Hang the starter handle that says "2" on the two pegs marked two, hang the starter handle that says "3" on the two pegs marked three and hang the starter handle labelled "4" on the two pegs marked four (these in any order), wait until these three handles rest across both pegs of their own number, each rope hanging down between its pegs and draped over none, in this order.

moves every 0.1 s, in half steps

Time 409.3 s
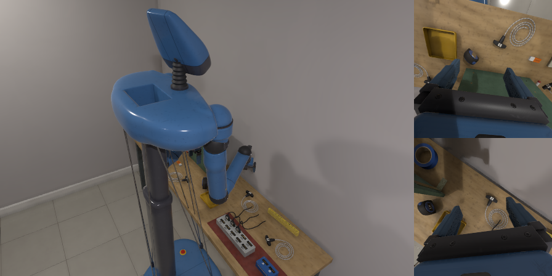C532 R567779602516589543597493478094e518747510 L483780627500600500446500584094e437745567

hold
R500502500497490495500
R502506499494476487500
R504510498488460479500
R506512499483444470500
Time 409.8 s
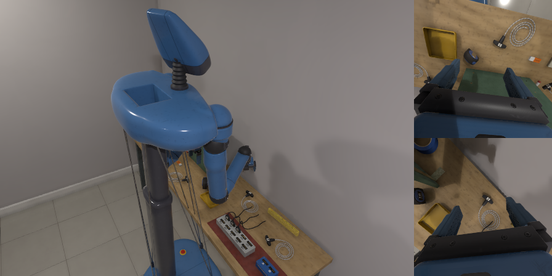C532 R568781601517590541598480501094e519747510 L483780627500600500446500584094e437745567

R507514501480434465500
R509516500479430466500
R509516500477428467500
R509514500476426465500
R508514498477426467500
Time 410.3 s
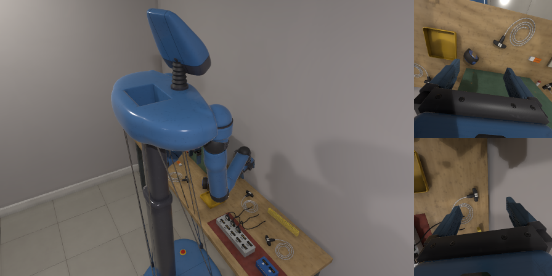C532 R570785602521591535569461561094e519747513 L484780627500600500446500584094e437745567

R508514498476426470500
R508514498476426470500
R508514498476426470500
R508514498474426470500
R509514500472426471500
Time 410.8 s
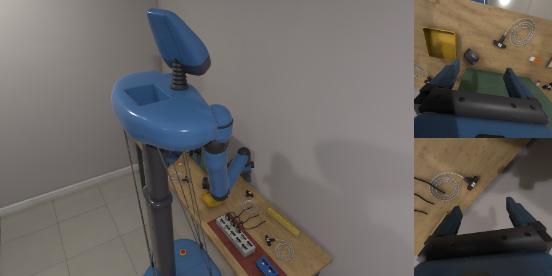C532 R572789601525592529499470595094e520746514 L483780627500600500446500584094e437745567

R509514500473428473500
R508512498474428475500
R507510496476438478500
R505508497481454485500
R502504499488472490500
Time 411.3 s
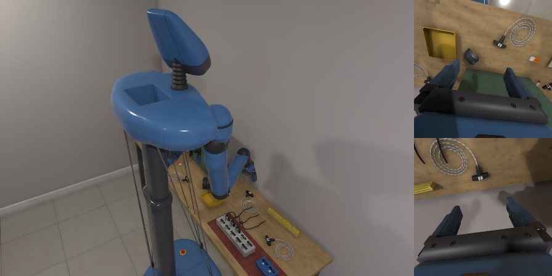C532 R574793601528593524438499579094e521746516 L484780627500600500446500584094e437745567

hold
R500500500
hold
hold
R500504500 L500504500
R500516500e500518500 L500516500e500518500
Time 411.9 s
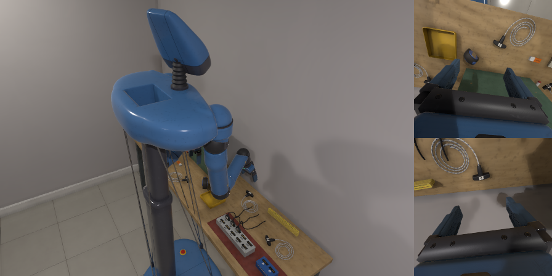C532 R574794601529593524437500578094e521746516 L484781627500600500446500584094e436745567

R500532500e500536500 L500532500e500536500
R500544500e500544500 L500544500e499544498
R501552502e500542500 L500552500e498540496
R500548500e500540500 L500548500e499540498
R500540500e500540500 L500540500e500540500
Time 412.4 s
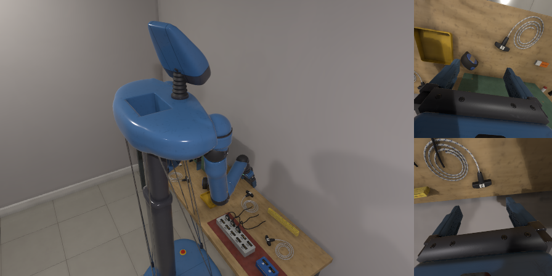C532 R574806601529593524437500578094e521757516 L484794627500600500446500584094e436755566

R499538498e500540500 L499538498e500540500
R500538500e500540500 L499538498e500540500
R500536500e500540500 L500536500e501540502
R500526500e500540500 L500526500e504542503
hold
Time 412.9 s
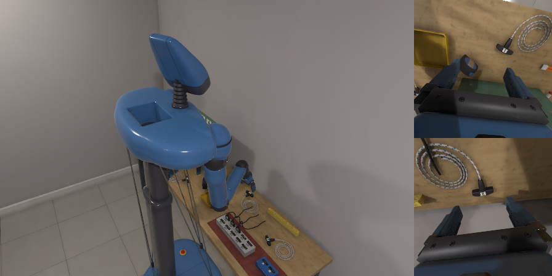C532 R574815601529593524437500578094e521768516 L483803627500600500446500584094e436767567

hold
L500500500
hold
hold
R504520504
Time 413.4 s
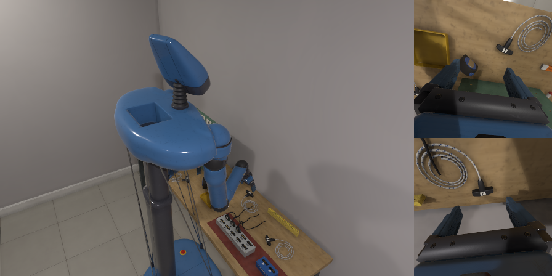C532 R575815601529593524437500578094e521768516 L483802627500600500446500584094e436767567

R512540510
R516554514
R519562515
R518558513
R514548511
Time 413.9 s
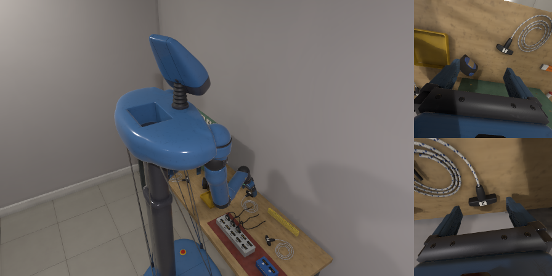C532 R579831605529593523437500578094e524767521 L484802627500600500446500584094e436767567

R511538508
R508530507
R504516504
R503504501
hold
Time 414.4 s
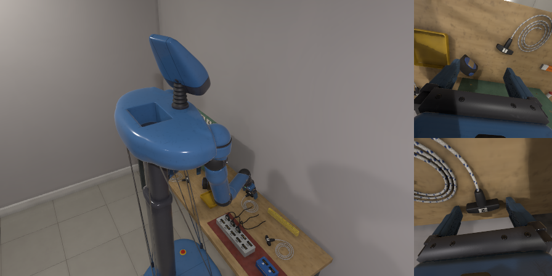C532 R581836606529593524437500578094e526766524 L484802627500600500446500584094e436767567

R499500498500498500460
R498500501500498500460
R500500500500500500460
R500498500500500500460
R500500500500500500460
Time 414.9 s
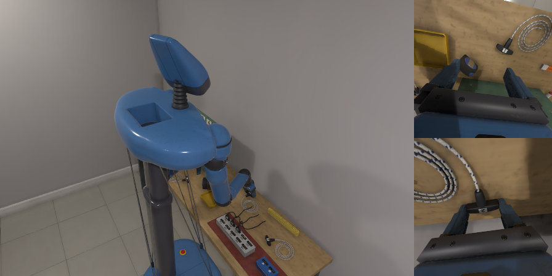C532 R581836606529593524436500577064e526766524 L483802627500600500446500584094e436767567

R500500500500500500460
R500500500500500500490
R500500500500500500490
R500500500500500500490
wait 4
R499480498
R496456497
R496438496
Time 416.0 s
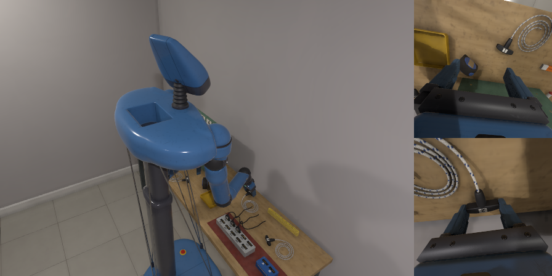C532 R581833606529593524436500577063e525766522 L484802627500600500446500584094e436767567

R496424496499500498500
R496406493497502495500
R498392487496506488500
R503382479496512478500
R508374471494516470500
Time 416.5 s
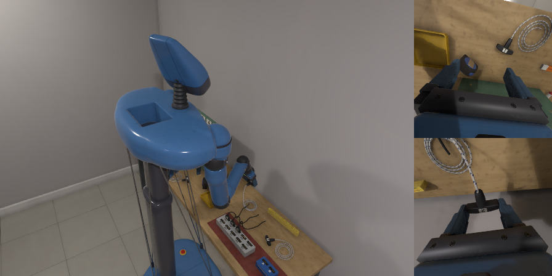C532 R580805602539590521440507580063e522767520 L484802627500600500446500584094e436767567

R508368467494520465500
R507368465496522464500
R508366467496522466500
R506366468498524465500
R505364470500524464500
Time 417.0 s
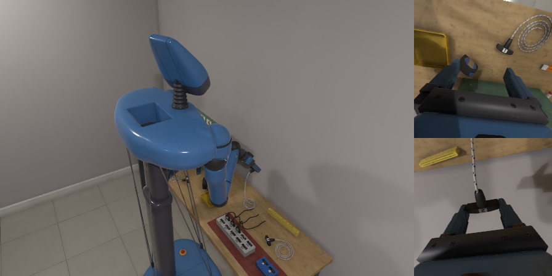C532 R582772594565575509459524588063e520766524 L483802627500600500446500584094e436767567

R505364475500524464500
R505362479501526466500
R505360482504526467500
R504360485504526467500
R503360487502524468500
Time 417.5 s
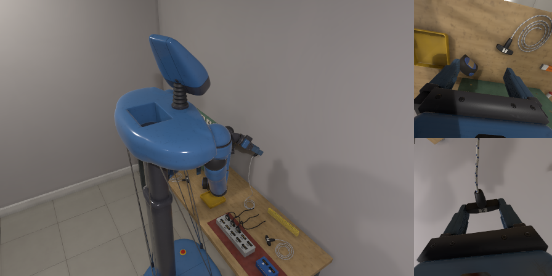C532 R583731587587549491492531595063e520760539 L483802627500600500446500584094e436767567

R500358491502524468500
R501358493502524468500
R500360496502524468500
R500358496500524469500
R498358496500524469500
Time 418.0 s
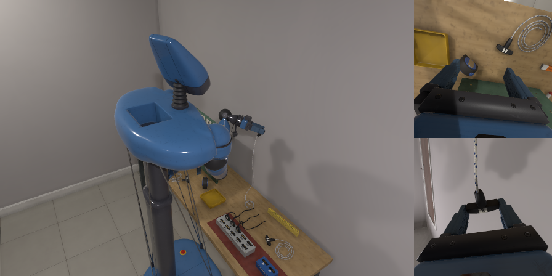C532 R583697586593526474519527594063e521746559 L483802627500600500446500584094e436767567

R498358496500522469500
R497358495497522468500
R498358492496522469500
R499358489496522470500
R501360484498522470500
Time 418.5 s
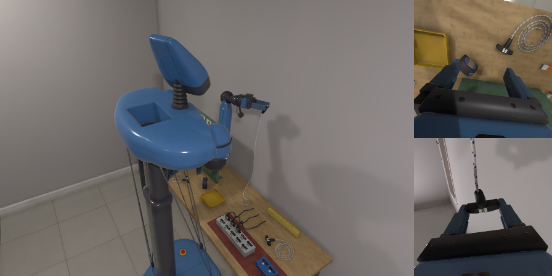C532 R582658584589500454545519587063e524726574 L483802627500600500446500584094e436767567

R504362471497522468500
R507364461496524469500
R514374442498528470500
R519388426500530469500
R522410418499530471500
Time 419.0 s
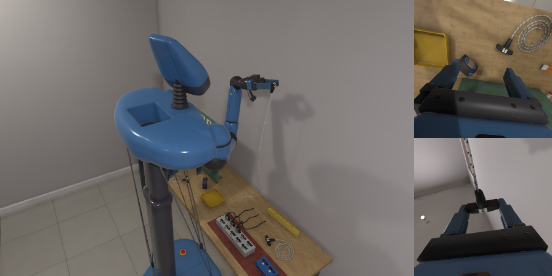C532 R585620570569475432570502571063e535708580 L483802627500600500446500584094e436767567

R522432420499528476500
R517454436500522482500
R511472454499516489500
R505486478499508494500
hold
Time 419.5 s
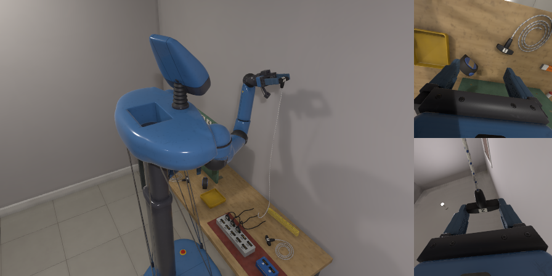C532 R589609555552466421581491557063e547704577 L484802627500600500446500584094e436767567

hold
hold
hold
B499501501
B496504504
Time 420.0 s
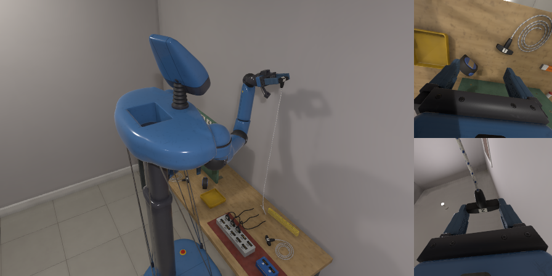C532 R589609555552466422581491558063e547704577 L483802627500600500446500584094e436767567

B492508508
B487513513
B483517518
B479521522
B475525525
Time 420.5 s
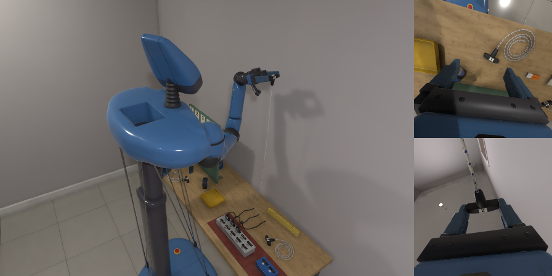C532 R577609565556466425578491562063e534704584 L467802630500600500442500581094e424767567

B472528528
B469530531
B467531533
B466533535
B465534536
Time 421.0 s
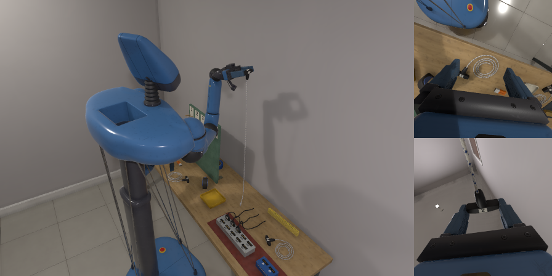C532 R548609582565466432570491571063e503704596 L432802634500600500432500574094e396767566

B464535536
B464534536
B466533535
B468531533
B470530531
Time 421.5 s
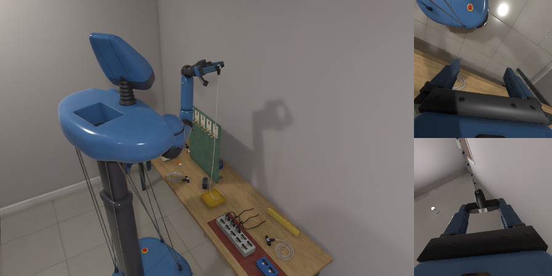C532 R516609596573466440561491579063e468704605 L395803634500600500424500565094e366767561

R505500497 B472527528
B475524525
B479520521
B484517517
B488512513
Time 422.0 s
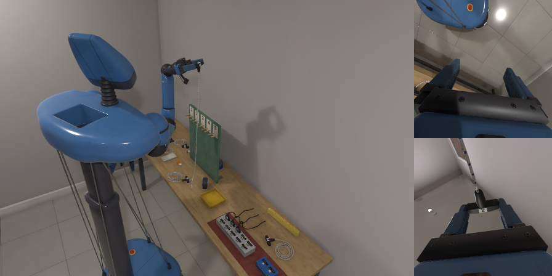C532 R489609604578466448552491585063e444704608 L365802629500600500418500557094e346767555

B492508509
hold
hold
hold
hold
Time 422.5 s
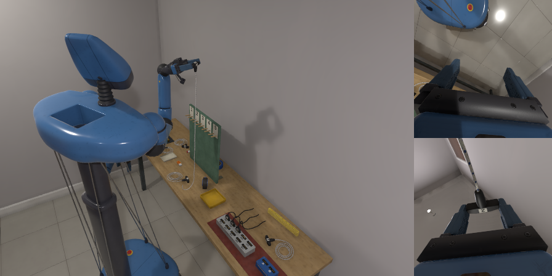C532 R486609606579466449551491586063e440704608 L361802628500600500417500555094e343767554

hold
hold
hold
hold
hold
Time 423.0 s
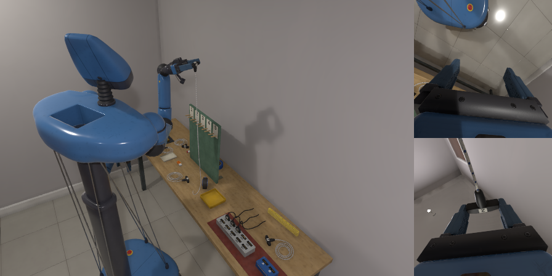C532 R486609606579466449551491586063e440704608 L361802629500600500417500555094e343767554

hold
hold
hold
hold
R496512513499496503500
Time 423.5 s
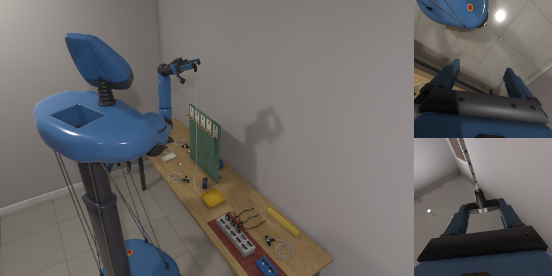C532 R486609606579466449551491586063e440704608 L361802629500600500417500555094e343767554

R493528530499492503500
R487544549498486505500
R480560568497480508500
R474574582496476509500
R469582589494474510500
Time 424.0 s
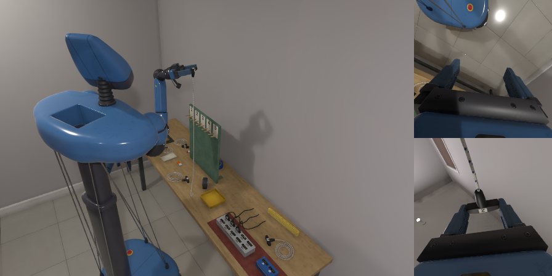C532 R482623621588469463538496592063e433711606 L361802629500600500417500555094e343767554

R465586591494474510500
R464586589496472511500
R464586589496472509500
R464586589495472507500
R464588589495470507500
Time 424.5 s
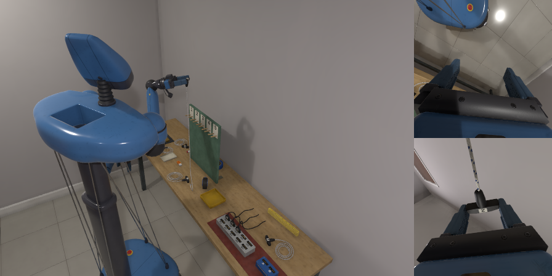C532 R473645644596475485516503599063e425721601 L361802629500600500417500555094e343767554

R465592587496468506500
R470596580499470503500
R475602571501470502500
R483610560502472499500
R489616550502472499500
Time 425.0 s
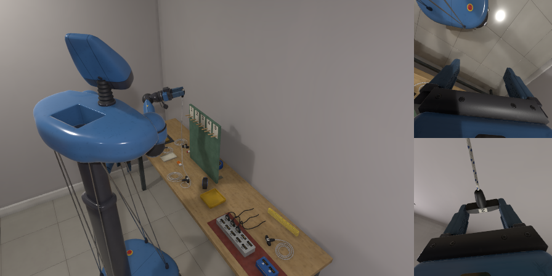C532 R464675667596478516485504599063e423732593 L361802629500600500417500555094e343767554

R497618539504472498500
R506618530504474496500
R512620523506474495500
R513620518506474495500
R511610513504474496500
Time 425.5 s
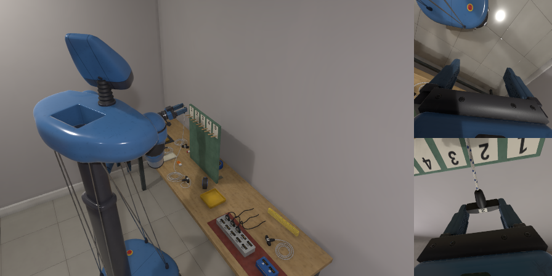C532 R466708675588473538460500592063e428749578 L361802629500600500417500555094e343767554

R506596508503476496500
R503572505501482497500
R501548502500486500500
R500524500
R500506500
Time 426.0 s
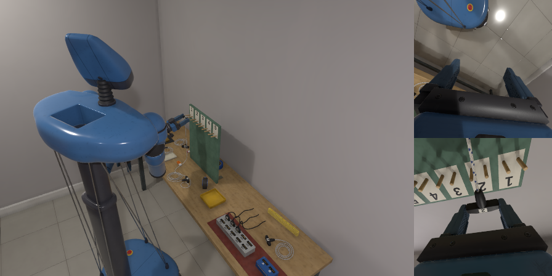C532 R467726677581471551447500585063e431757569 L361802629500600500417500555094e343767554

hold
R500500500
hold
hold
hold
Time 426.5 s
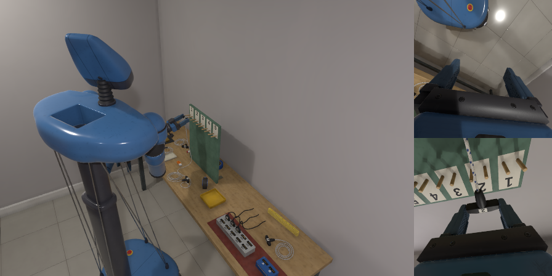C532 R467726677581471551447500585063e431757569 L361802629500600500417500555094e343767554

hold
hold
hold
hold
hold
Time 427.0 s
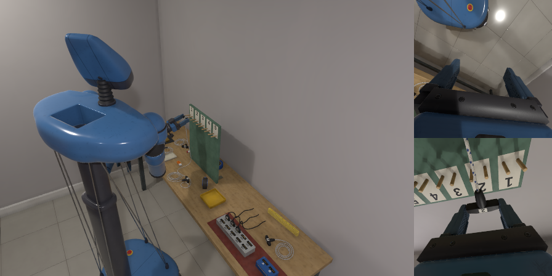C532 R467726677581471551447500585063e431757569 L361802629500600500417500555094e343767554

hold
hold
hold
hold
hold
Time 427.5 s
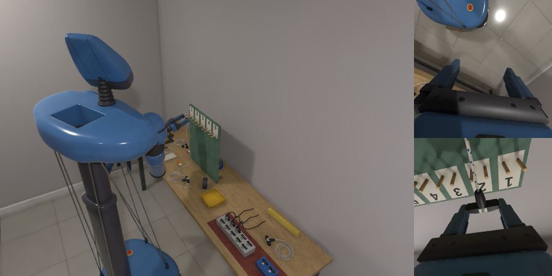C532 R467726677581471551447500585063e431757569 L361802629500600500417500555094e343767554

R513500509499500498500
R528502520501500497500
R536504522
R536506522
R533506522
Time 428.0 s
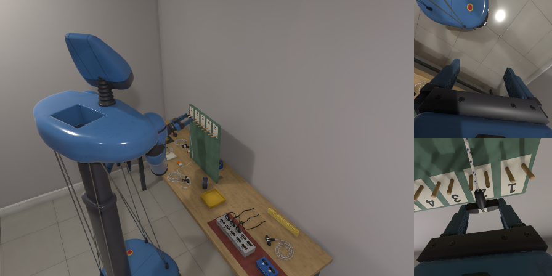C532 R473727681581470551447500585063e434754573 L361802629500600500417500555094e343767554

R530504521
R532504520
R532506520
R526508516
R519514511
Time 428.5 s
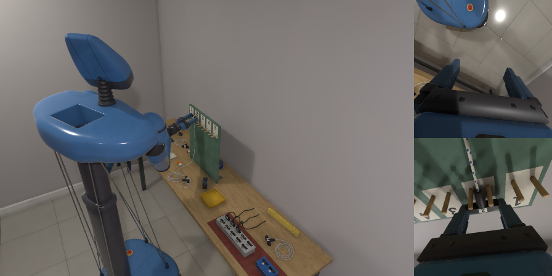C532 R482729687581470551447500585063e437751577 L361802629500600500417500555094e343767554

R512516505
R506514504500500500514
R501510502500500500508
hold
hold
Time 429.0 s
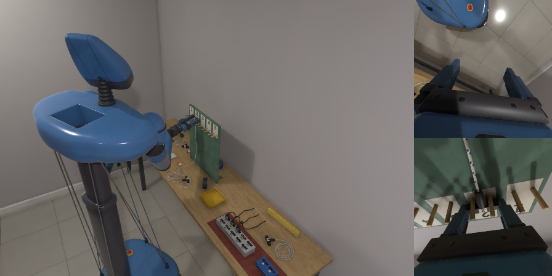C532 R484732688581470551447500585066e438750578 L361802629500600500417500555094e343767554

hold
hold
hold
hold
hold
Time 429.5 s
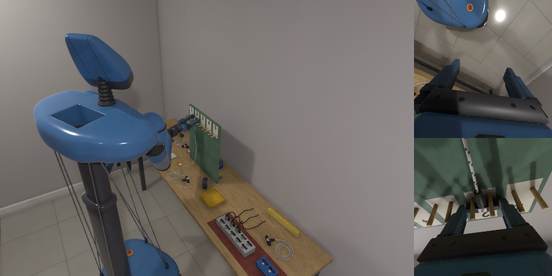C532 R484732688581470551447500585071e438751578 L361802629500600500417500555094e343767554

hold
hold
R484496490
R466492477
R450490467
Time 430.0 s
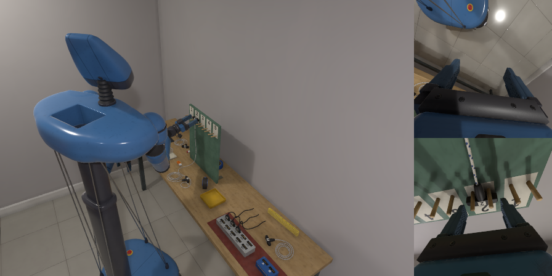C532 R479731685581470551447500585071e437752576 L361802629500600500417500555094e343767554

R439490459
R438492448500502500500
R451498437497504504514
R498520420496506513500
R548542407492510520522
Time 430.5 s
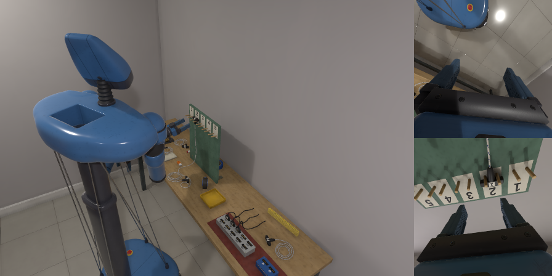C532 R470733667584477549449499586071e432760563 L361803629500600500417500555094e343767554

R574552403489510523500
R581552402487510524500
R579552403487512524500
R577552404487512524500
R575552404488510526500
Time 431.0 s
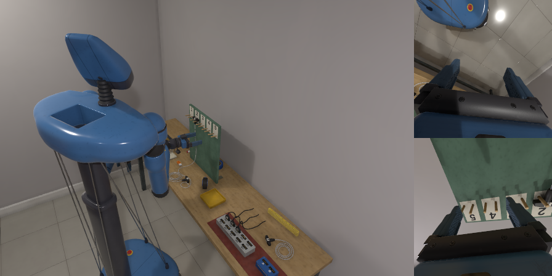C532 R492748640591503542458499591093e438769541 L361802629500600500417500555094e343767554

R574552403488510526500
R575552400487510524500
R575552400486512525500
R575552400486512525500
R574552401487512524500
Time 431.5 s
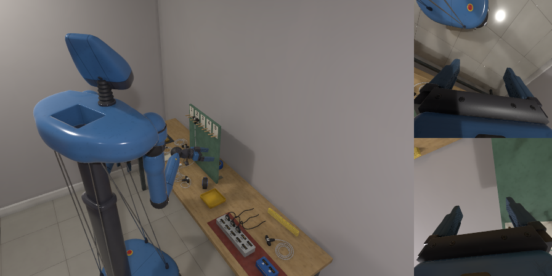C532 R512762613590530532466501594093e440771523 L361802628500600500417500555094e343767554

R572550402487512524500
R571550400488512526500
R573550399490514525500
R571552400489514523500
R571552400489512523500
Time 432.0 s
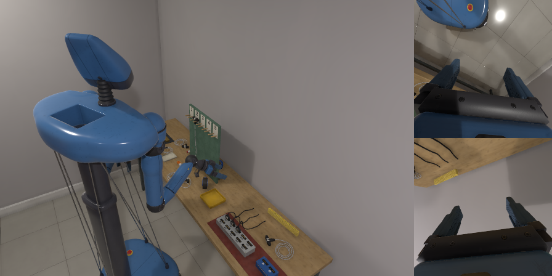C532 R530775588584551519476504597093e436771516 L361802628500600500417500555094e343767554

R571552400491512522500
R572550402493512521500
R572552402493512521500
R574552401493510521500
R574552403495508521500
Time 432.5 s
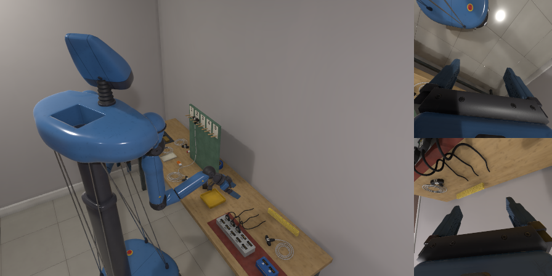C532 R551791558571570507484506599093e439771520 L361802629500600500417500555094e343767554

R573550404496508520500
R573550404496506520500
R573550404496504520500
R573548404498502519500
R570546403501500520500
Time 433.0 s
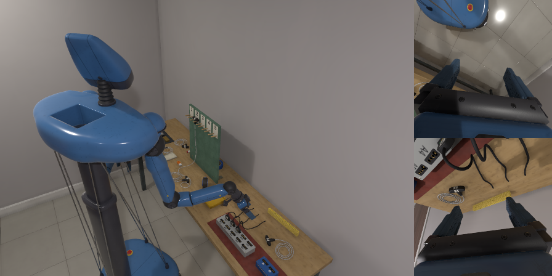C532 R571805532557582504486505599093e456769523 L361802629500600500417500555094e343767554

R568544404501500520500
R562540409500500518500
R552534416502498517500
R539524436502498513500
R525514456502500508500
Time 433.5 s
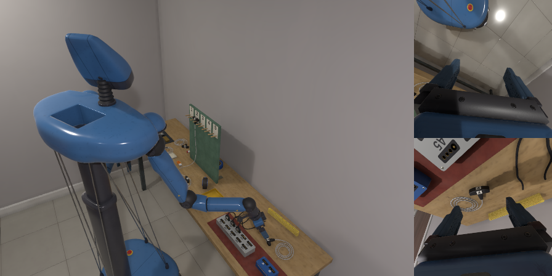C532 R584814511545589506484501599093e479762516 L361802628500600500417500555094e343767554

R512506479
R504500494
hold
hold
R507518501
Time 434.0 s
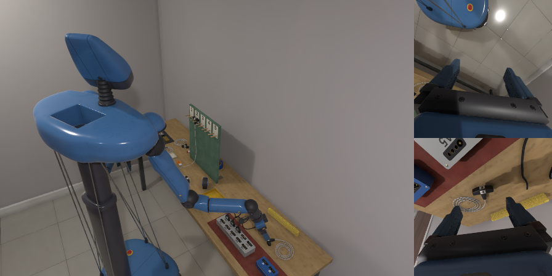C532 R586815508544590507485500599093e481761515 L361802629500600500417500555094e343767554

R517538503
R525554505
R528564506500498500500
R527558505
R522546505
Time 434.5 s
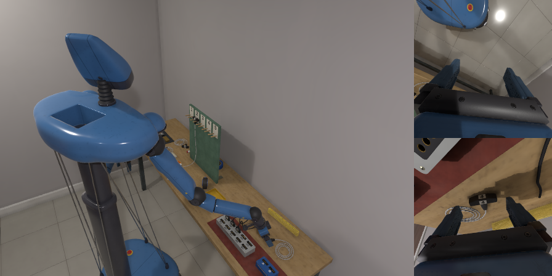C532 R593831509543590507484500599093e490755514 L361802629500600500417500555094e343767554

R518536505
R513528503
R507516501
hold
hold
R500498500500500500460
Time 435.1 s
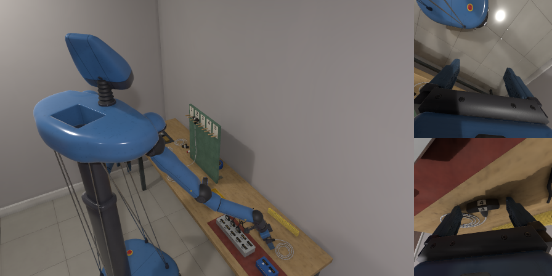C532 R595836510544590507484500599093e498749514 L361802628500600500417500555094e343767554

R500498500500500500460
R500500500500500500460
hold
R500498500500500500460
R500498500500500500460
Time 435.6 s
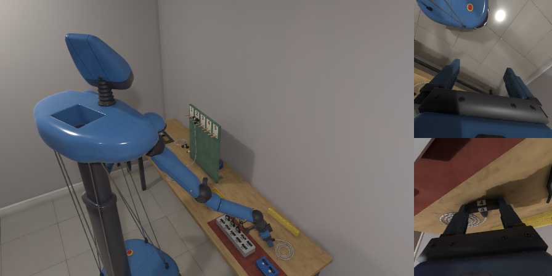C532 R595836510544590507484500599063e498749514 L361802628500600500417500555094e343767554

R500500500500500500490
R500500500500500500490
R500498500500500500490
hold
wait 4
R497478499
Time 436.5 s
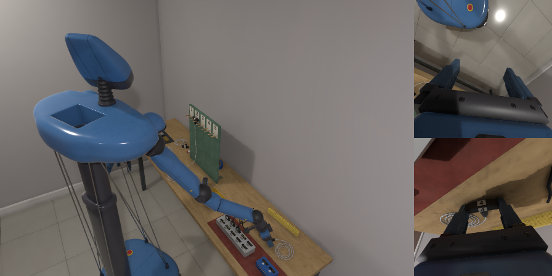C532 R595835510543590507484500599063e498749514 L361802628500600500417500555094e343767554

R496456500
R493436499
R494420496
R502404495495494503500
R513390491488486508500
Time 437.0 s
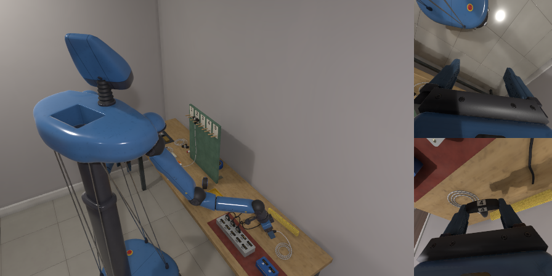C532 R595814509542590506481503598063e490755514 L361802628500600500417500555094e343767554

R529382486481478512500
R540378478474472515500
R542376477472470516500
R539372476472468516500
R534370479472470516500
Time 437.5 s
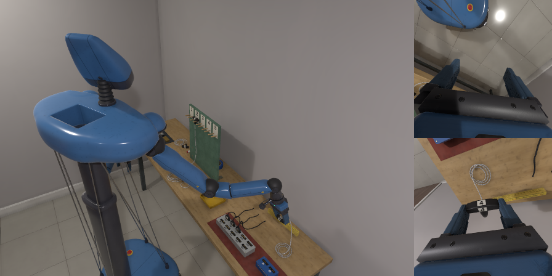C532 R605780503530595493454521586063e507740514 L361802628500600500417500555094e343767554

R528368479471472514500
R524368481473472513500
R521368483474472515500
R518366482473472513500
R514366484475472512500
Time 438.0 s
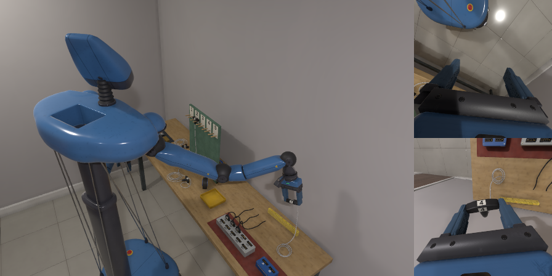C532 R611744498521595476430532563063e522717516 L361802629500600500417500555094e343767554

R511364486475474512500
R509364487474474511500
R505364488473472509500
R504364489473472509500
R501364493475474508500
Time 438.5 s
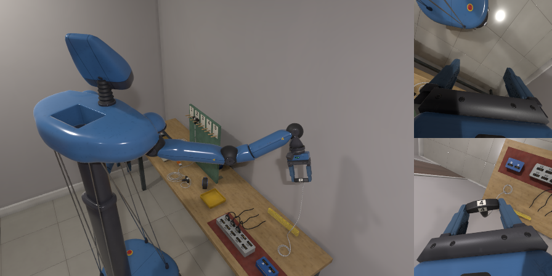C532 R613710495520589460414536537063e529693519 L361802628500600500417500555094e343767554

R499364494474476506500
R495364494474476506500
R492362497473476504500
R487362502474476502500
R485364505474478502500
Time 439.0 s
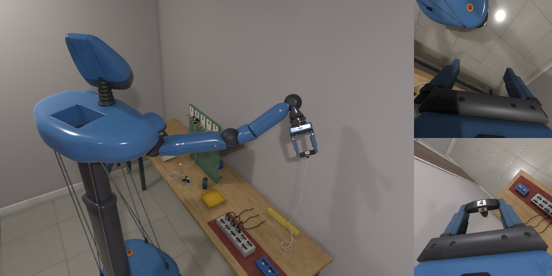C532 R611668494528577443407537504063e530672524 L361802628500600500417500555094e343767554

R482364509475480499500
R478366513474480497500
R471368519473480495500
R464370527473482495500
R458378537473484495500
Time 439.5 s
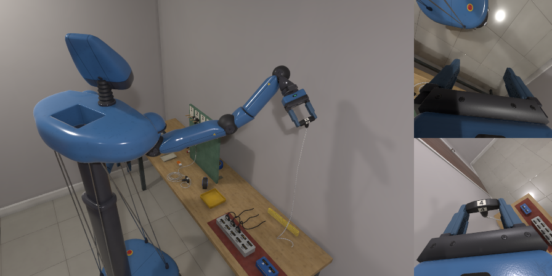C532 R603632500542561433410537477063e526657531 L361802628500600500417500555094e343767554

R454384547475484495500
R450402556477486494500
R450422556481488494500
R461446546487490496500
R471466532490494498500
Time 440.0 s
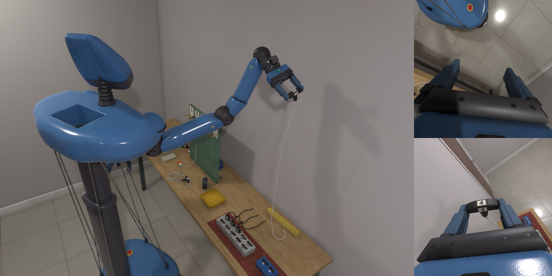C532 R591610514553546429415535460063e523653544 L361803629500600500417500555094e343767554

R486486516
hold
hold
hold
hold
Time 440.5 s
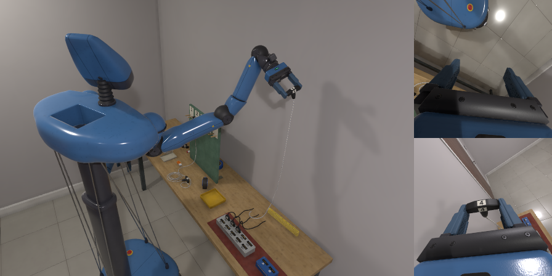C532 R590609515553546428415535460063e522652546 L361802628500600500417500555094e343767554

R486490516497496499500
R471480532494494496500
R453474554493492495500
R440474572491490496500
R427478586491488496500
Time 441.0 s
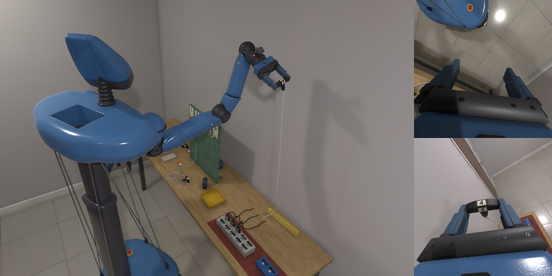C532 R578604528560539430420535451063e519655556 L361802628500600500417500555094e343767554

R418482595493486495500
R414490596493486495500
R410498594494486496500
R407502591496484497500
R406508589496484497500
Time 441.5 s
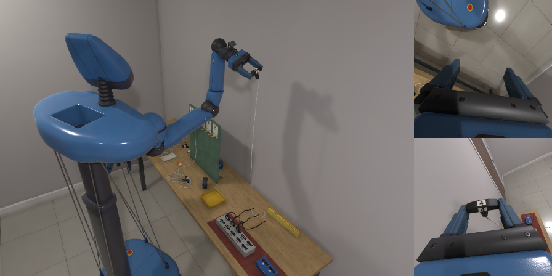C532 R554602554572532439431536437063e505661580 L361802629500600500417500555094e343767554

R405514587496482497500
R404520586497482499500
R402528582498480501500
R405538579498480501500
R407548578498478501500
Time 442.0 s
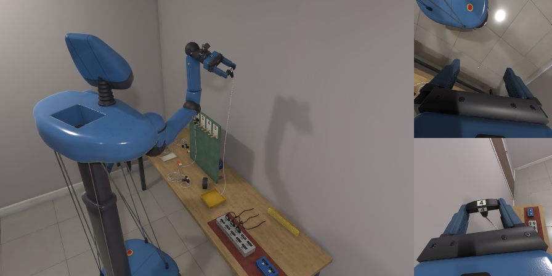C532 R528610577583530453444535425063e481671601 L361802629500600500417500555094e343767554

R410558576497478504500
R415568571496476504500
R420578569496476504500
R428588567494476505500
R435594566494474505500
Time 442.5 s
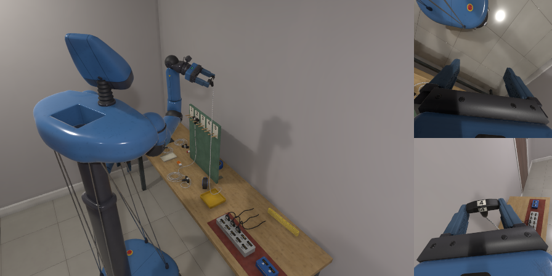C532 R506631596591531472463529412063e454690610 L361802629500600500417500555094e343767554

R442600563491472504500
R448604562491472504500
R455606563488470504500
R461610562487468502500
R470612562487468502500
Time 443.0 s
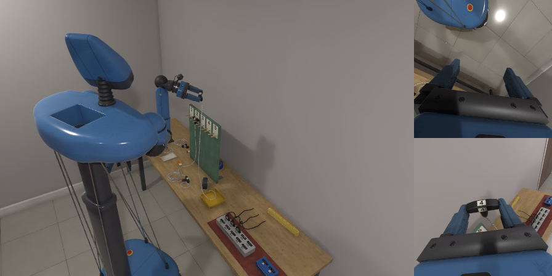C532 R493661614595531496490519402063e438718603 L361802629500600500417500555094e343767554

R478614563487466504500
R485616563487464504500
R488618562485464505500
R491620558485462505500
R492620555486462507500
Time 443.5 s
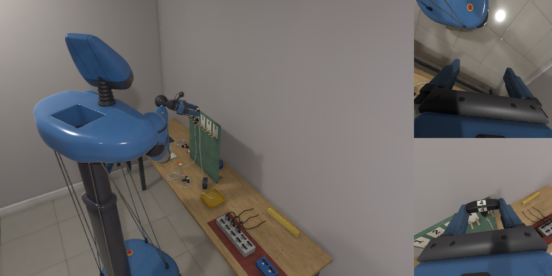C532 R489694631590537523523505403063e437743587 L361802629500600500417500555094e343767554

R492624551487464509500
R495624547487466511500
R493614539489468514500
R493598530491472513500
R495574522494480510500
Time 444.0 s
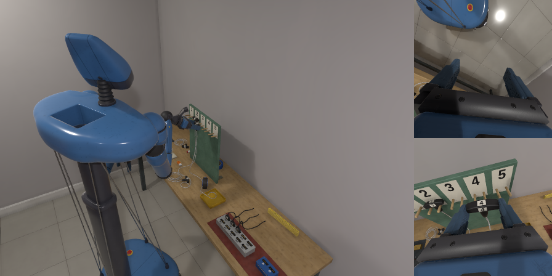C532 R487724642576549543550499413063e440757568 L361802629500600500417500555094e343767554

R496552515497486508500
R496526506
R498506501
R498500501500498500500
R500498500
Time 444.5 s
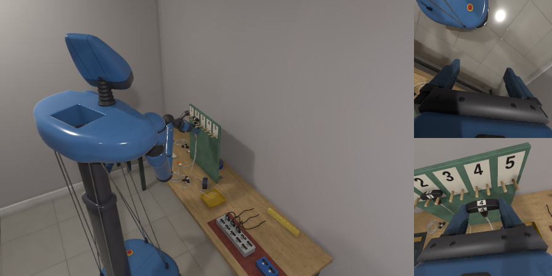C532 R487730643572551546554500416063e441760564 L361802629500600500417500555094e343767554

hold
hold
hold
hold
hold
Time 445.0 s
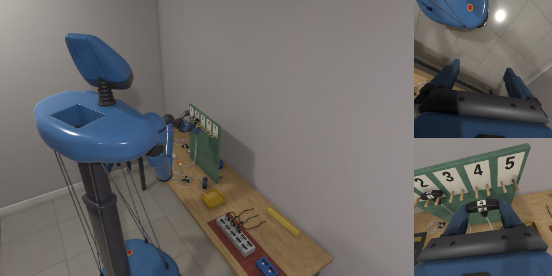C532 R487729643572551546554500416063e441760564 L361802629500600500417500555094e343767554

hold
R513504509
R529508519497498499500
R536508522
R536508522500498500500
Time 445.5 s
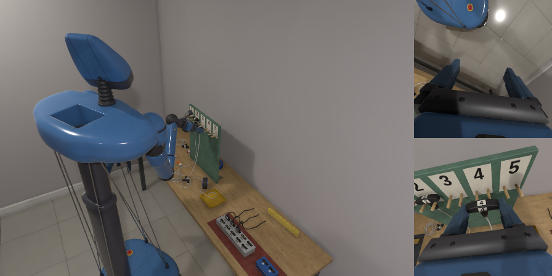C532 R493731647572552546555499416063e444759566 L361802629500600500417500555094e343767554

R536506522
R533506522
R532506520
R529506519
R526508516
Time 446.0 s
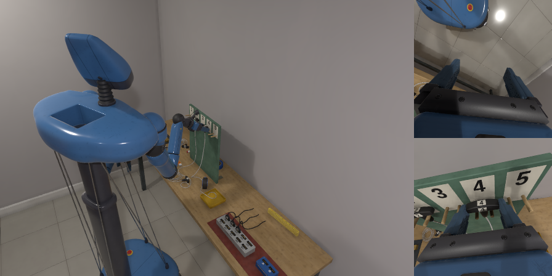C532 R502733653572552547555499417063e448757568 L361802629500600500417500555094e343767554

R520512513
R513514507
R506516504500500500514
R503510501500500500508
hold
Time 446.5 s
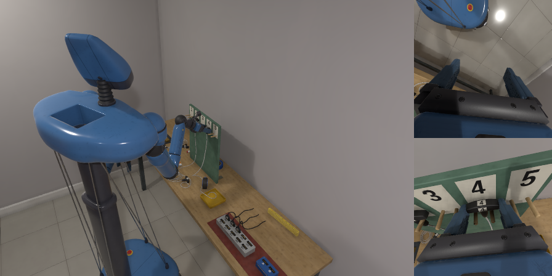C532 R504736655572551547555499417063e449757568 L361802628500600500417500555094e343767554

hold
hold
R500500500
hold
hold
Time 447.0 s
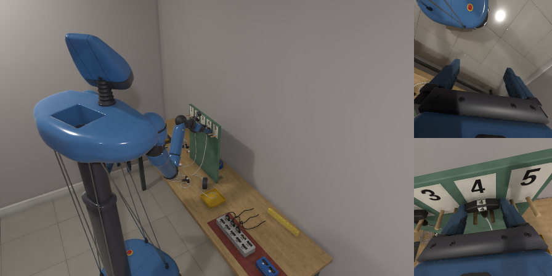C532 R504737655572552547555499417071e449757567 L361802629500600500417500555094e343767554

hold
hold
hold
hold
R483496488 L504502513503512501500
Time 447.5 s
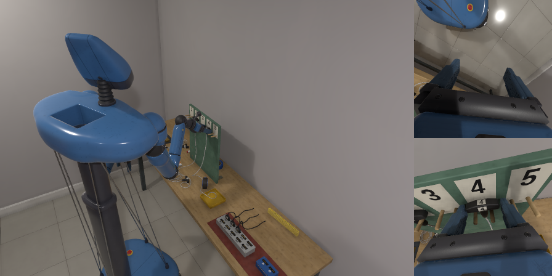C532 R504736654572552547555499417071e449757567 L361803629500600500417500556094e343767554

R466492477 L510504529504528503500
R451490469 L519508547505544506500
R443490461500500500503 L525510564509556509500
R439492450501502502500 L532512578510570511500
R446502437500504504522 L537514587511578513500
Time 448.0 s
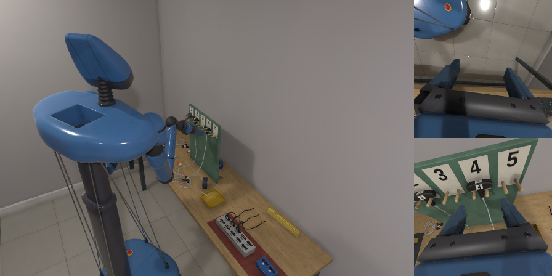C532 R491734645572552547555500416074e443761562 L367805643495600508450491586094e344770567

R488522421499510512500 L539514592512580514500
R531544406501518520500 L542512593510582515500
R559556399503520523500 L544512592510582515500
R565558398503522523500 L542512593511580517500
R564558399502524521500 L542512593512580519500
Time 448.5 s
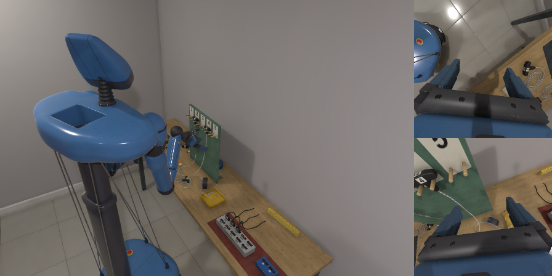C532 R500747617568564536539511408093e445767546 L379809671492597524534481592094e351771585

R562556400502524521500 L542514593510580520500
R562556400502524521500 L540514594510580520500
R562556400502524521500 L541512596510580520500
R562556400502524521500 L543512595511580521500
R562556400502524521500 L544514592511580521500
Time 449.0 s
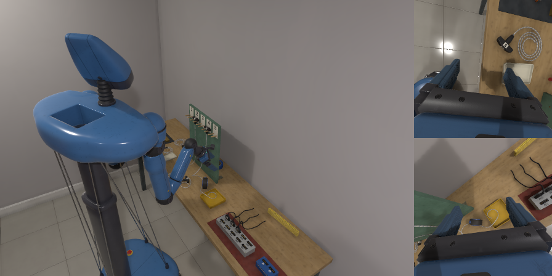C532 R517763589559577524514519403093e446770530 L391813697496593537591488540094e359768602

R562556400503526519500 L538512581512572519500
R560556401503526519500 L533508571511560517500
R560556401505526520500 L524506553508546512500
R561554403504526518500 L515504535506532508500
R555550412505522515500 L506502517503516505500
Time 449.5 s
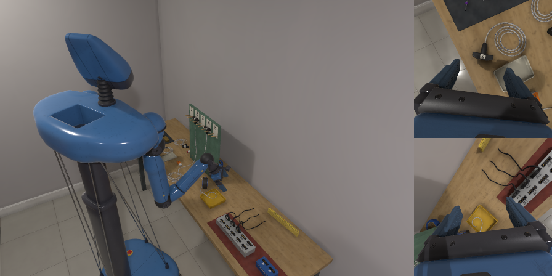C532 R534778562549586515487524404093e445771524 L399815712502590544600500494094e364763613

R548542422504520513500 L503500505
R537530439503516510500
R524520459504510507500
R511510481
hold
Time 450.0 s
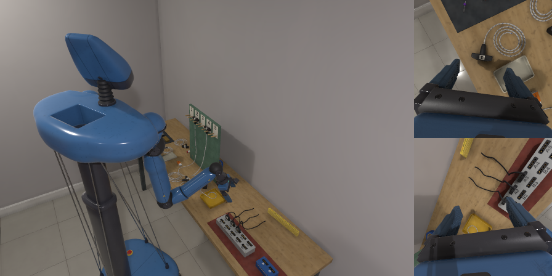C532 R541785551543589514476526407093e448771523 L399816713502590544600500494094e365763614

R500500500
hold
L500502500
L499516507
L499534516
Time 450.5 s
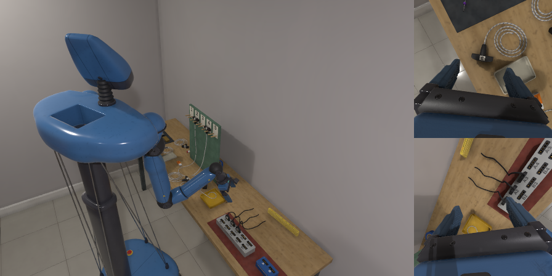C532 R541785551544589513476526406093e448771523 L399818714502590544600500494094e365763615

L499552525502500499500
L500562531
L501558529
L500546522
L500536518
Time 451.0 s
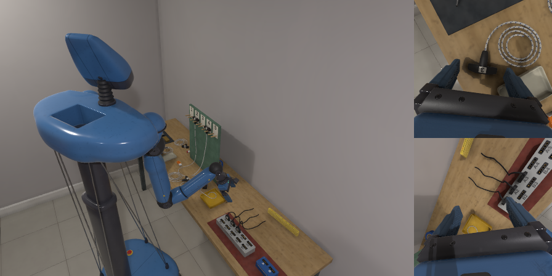C532 R541785551544589513476526406093e448771523 L399833721502590544600500494094e367758624

L500526513
L501514506
hold
L500500500500498500460
L500500500500498500460
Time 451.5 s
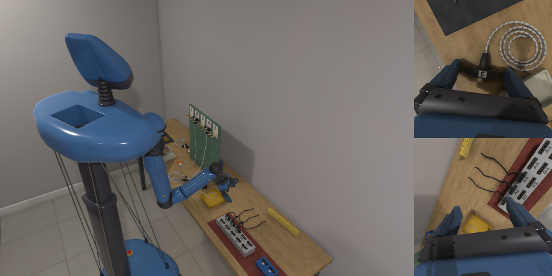C532 R541785551544589513476526406093e448771523 L399836722502590544600500495094e369755627

L500500500500500500460
hold
hold
L500500500500500500460
L498500501500500500460
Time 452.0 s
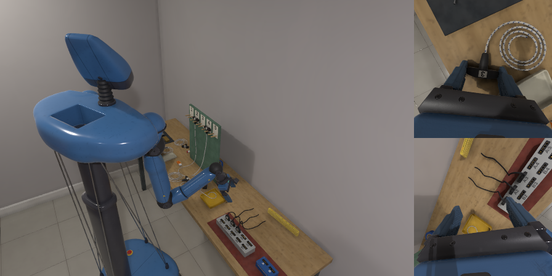C532 R541785551544589513476526406093e448771523 L399836722502590544600500495064e369755627

L500500500499500498490
L500500500500500500490
L500502500500500500490
hold
hold
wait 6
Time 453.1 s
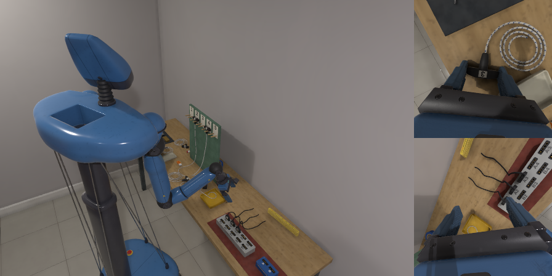C532 R541785551544589513476526406093e448771523 L399836722502590544600500495064e369755627

L501480497
L500456496
L500434496
L499418494499498498500
L504400500495492494500
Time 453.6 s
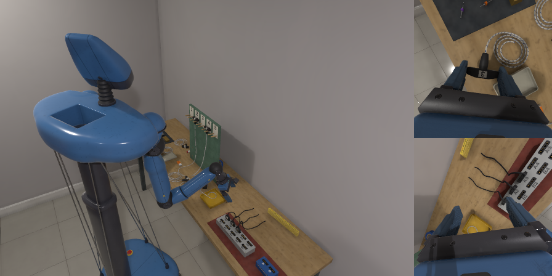C532 R541785551544589513476526406093e448771523 L399820721503590543600498496064e367759622

L513390509490484489500
L522380522483474479500
L529376532475464472500
L532372533474462470500
L530370530474462470500
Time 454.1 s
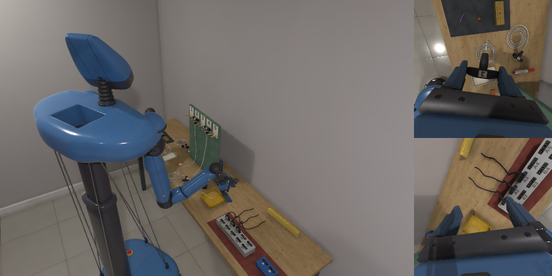C532 R541785551544589513476526406093e448771523 L405790727512595530595481523064e370749635

L527368527474464470500
L525364523474464470500
L524364522476464470500
L524366522476466470500
L521366521477466471500
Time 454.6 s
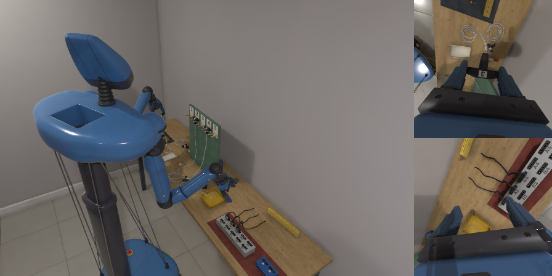C532 R541785551544589513476526406093e448771523 L413750734534593514570465562064e372728654

L516364519479466470500
L514362515480468470500
L512362514483468470500
L511360513486470471500
L509362509486472471500
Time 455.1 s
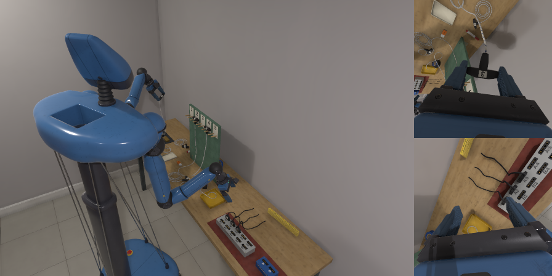C532 R541785551544589513476526406093e448771523 L417712738554583512538463585064e369708664

L504360504488474472500
L504360500491474473500
L503362496493476472500
L503362492494478474500
L504360485496478475500
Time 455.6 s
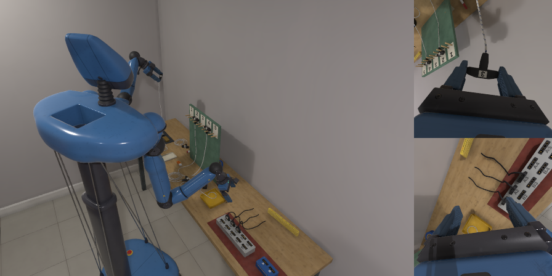C532 R541785551544589513476526406093e448771523 L418673737570569521507464593064e366691669

L505362478499478476500
L507366465501478475500
L514374453503478474500
L527404433503480474500
L539440416500480473500
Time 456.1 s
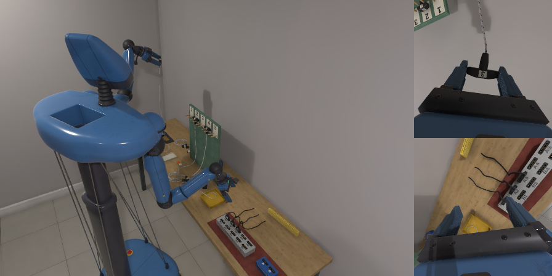C532 R541785551544589513476526406093e448771523 L422642723578550537479465591064e368683669

L550498408496484475500
L558546406495490480500
L561578412493494486500
L559590417491496491500
L561594420487498493500
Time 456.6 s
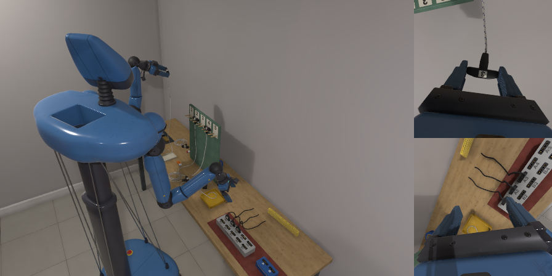C532 R541785551544589513476525406093e448771523 L437657699581540542466475590064e381709660

L564594421486498494500
L566596422487496496500
L568596426486496498500
L568596430486494498500
L567598433486492498500
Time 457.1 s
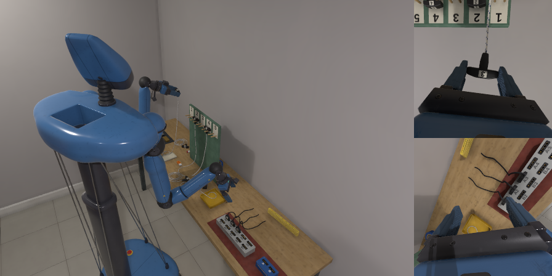C532 R541785551544589513476526406093e448771523 L454680681581542541461487591064e393733639

L564602439484492499500
L560606446485490501500
L556612450487488502500
L550614453490488503500
L540610460493488504500
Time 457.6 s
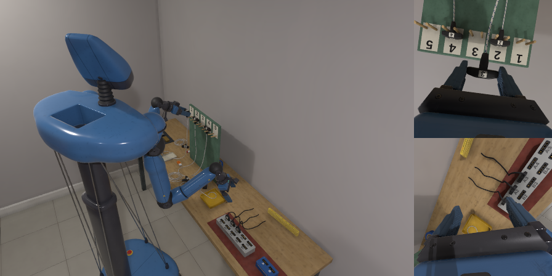C532 R541785551544589513476526406093e448771523 L471714665576548543451499587064e393751615

L533602468493490504500
L522578476495492503500
L513554485497494504500
L506528490
hold
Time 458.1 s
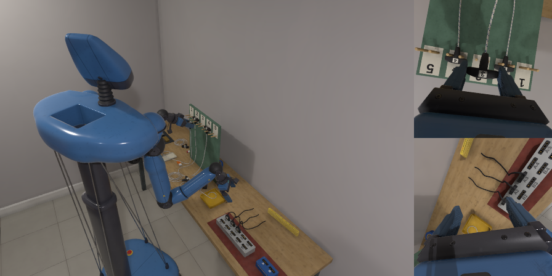C532 R541785551544589513476526406093e448771523 L476730660572552546446500584064e388759604

hold
hold
hold
hold
hold
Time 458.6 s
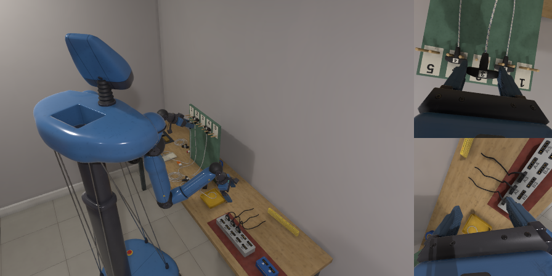C532 R541785551544589513476526406093e448771523 L476730660572552546446500584064e388759604

hold
L513500509
L529500519
L536502522501500502500
L538502523
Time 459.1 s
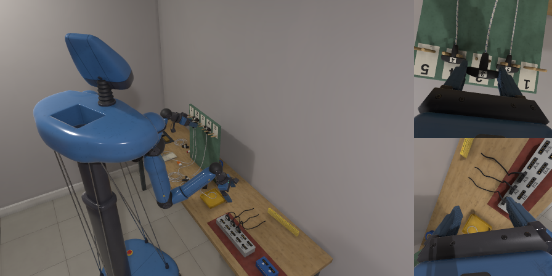C532 R541785551544589513476526406093e448771523 L482730664572552546446500584064e391756606

L536504522
L530504521
L523508515
L517512512
L510516506
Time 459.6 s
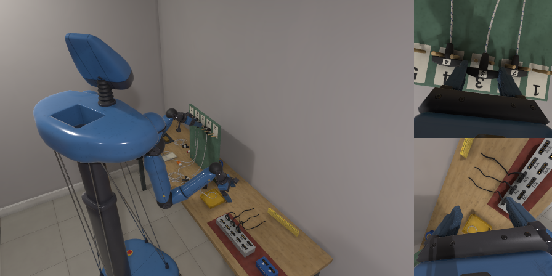C532 R541785551544589513476526406093e448771523 L490733668572552546446500584064e395753609

L506516504502500499514
L503510501500500500508
L500504500500500500500
hold
hold
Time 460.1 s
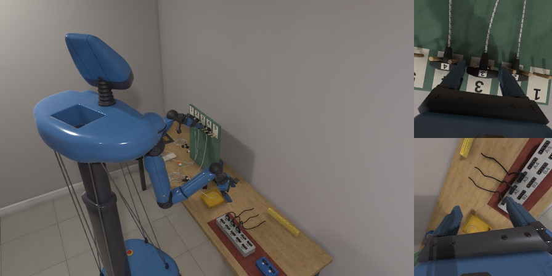C532 R541785551544589513476526406093e448771523 L490735669572552546446499584072e395754608

hold
hold
hold
hold
L482496487
L462492474500500500509
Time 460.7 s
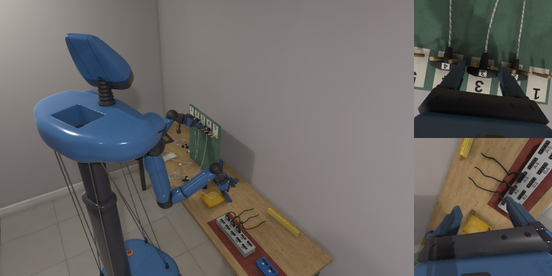C532 R541785551544589513476526406093e448771523 L489734668572552547446499584072e394754608

L448490468
L438490461500500500522
L431490456
L429490452
L437492460
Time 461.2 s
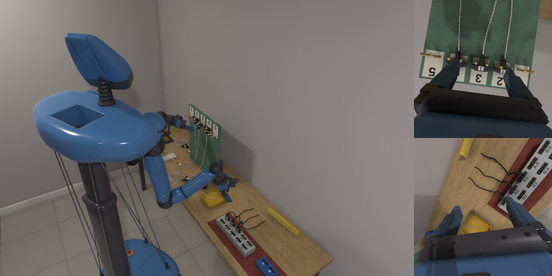C532 R541785551544589513476526406093e448771523 L474732658572551547446499584094e384761602

L452494470
L474496484
hold
hold
hold
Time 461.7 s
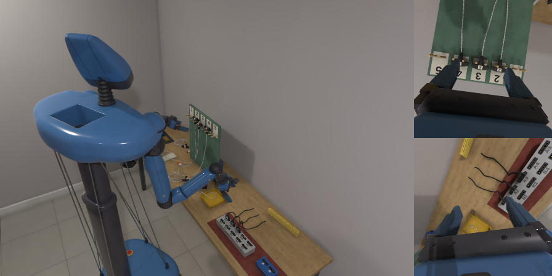C532 R541785551544589513476526406093e448771523 L465731653572552547446499584094e381763599

hold
hold
hold
hold
hold
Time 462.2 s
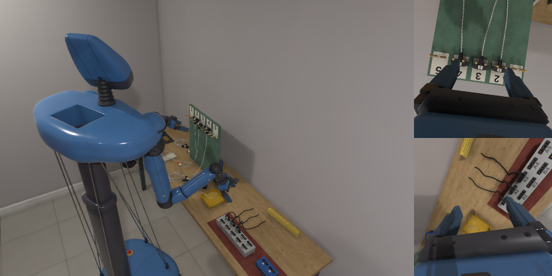C532 R541785551544589513476526406093e448771523 L465731653572552547446499584094e381763599

hold
hold
hold
hold
hold
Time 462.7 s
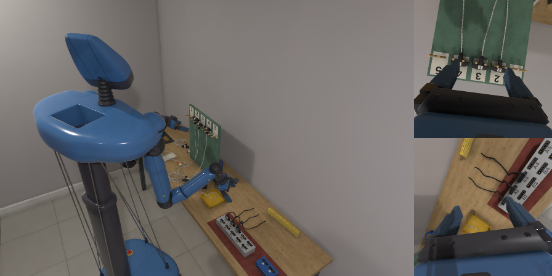C532 R541785551544589513476526406093e448771523 L465731653572552547446499584094e381763599

done
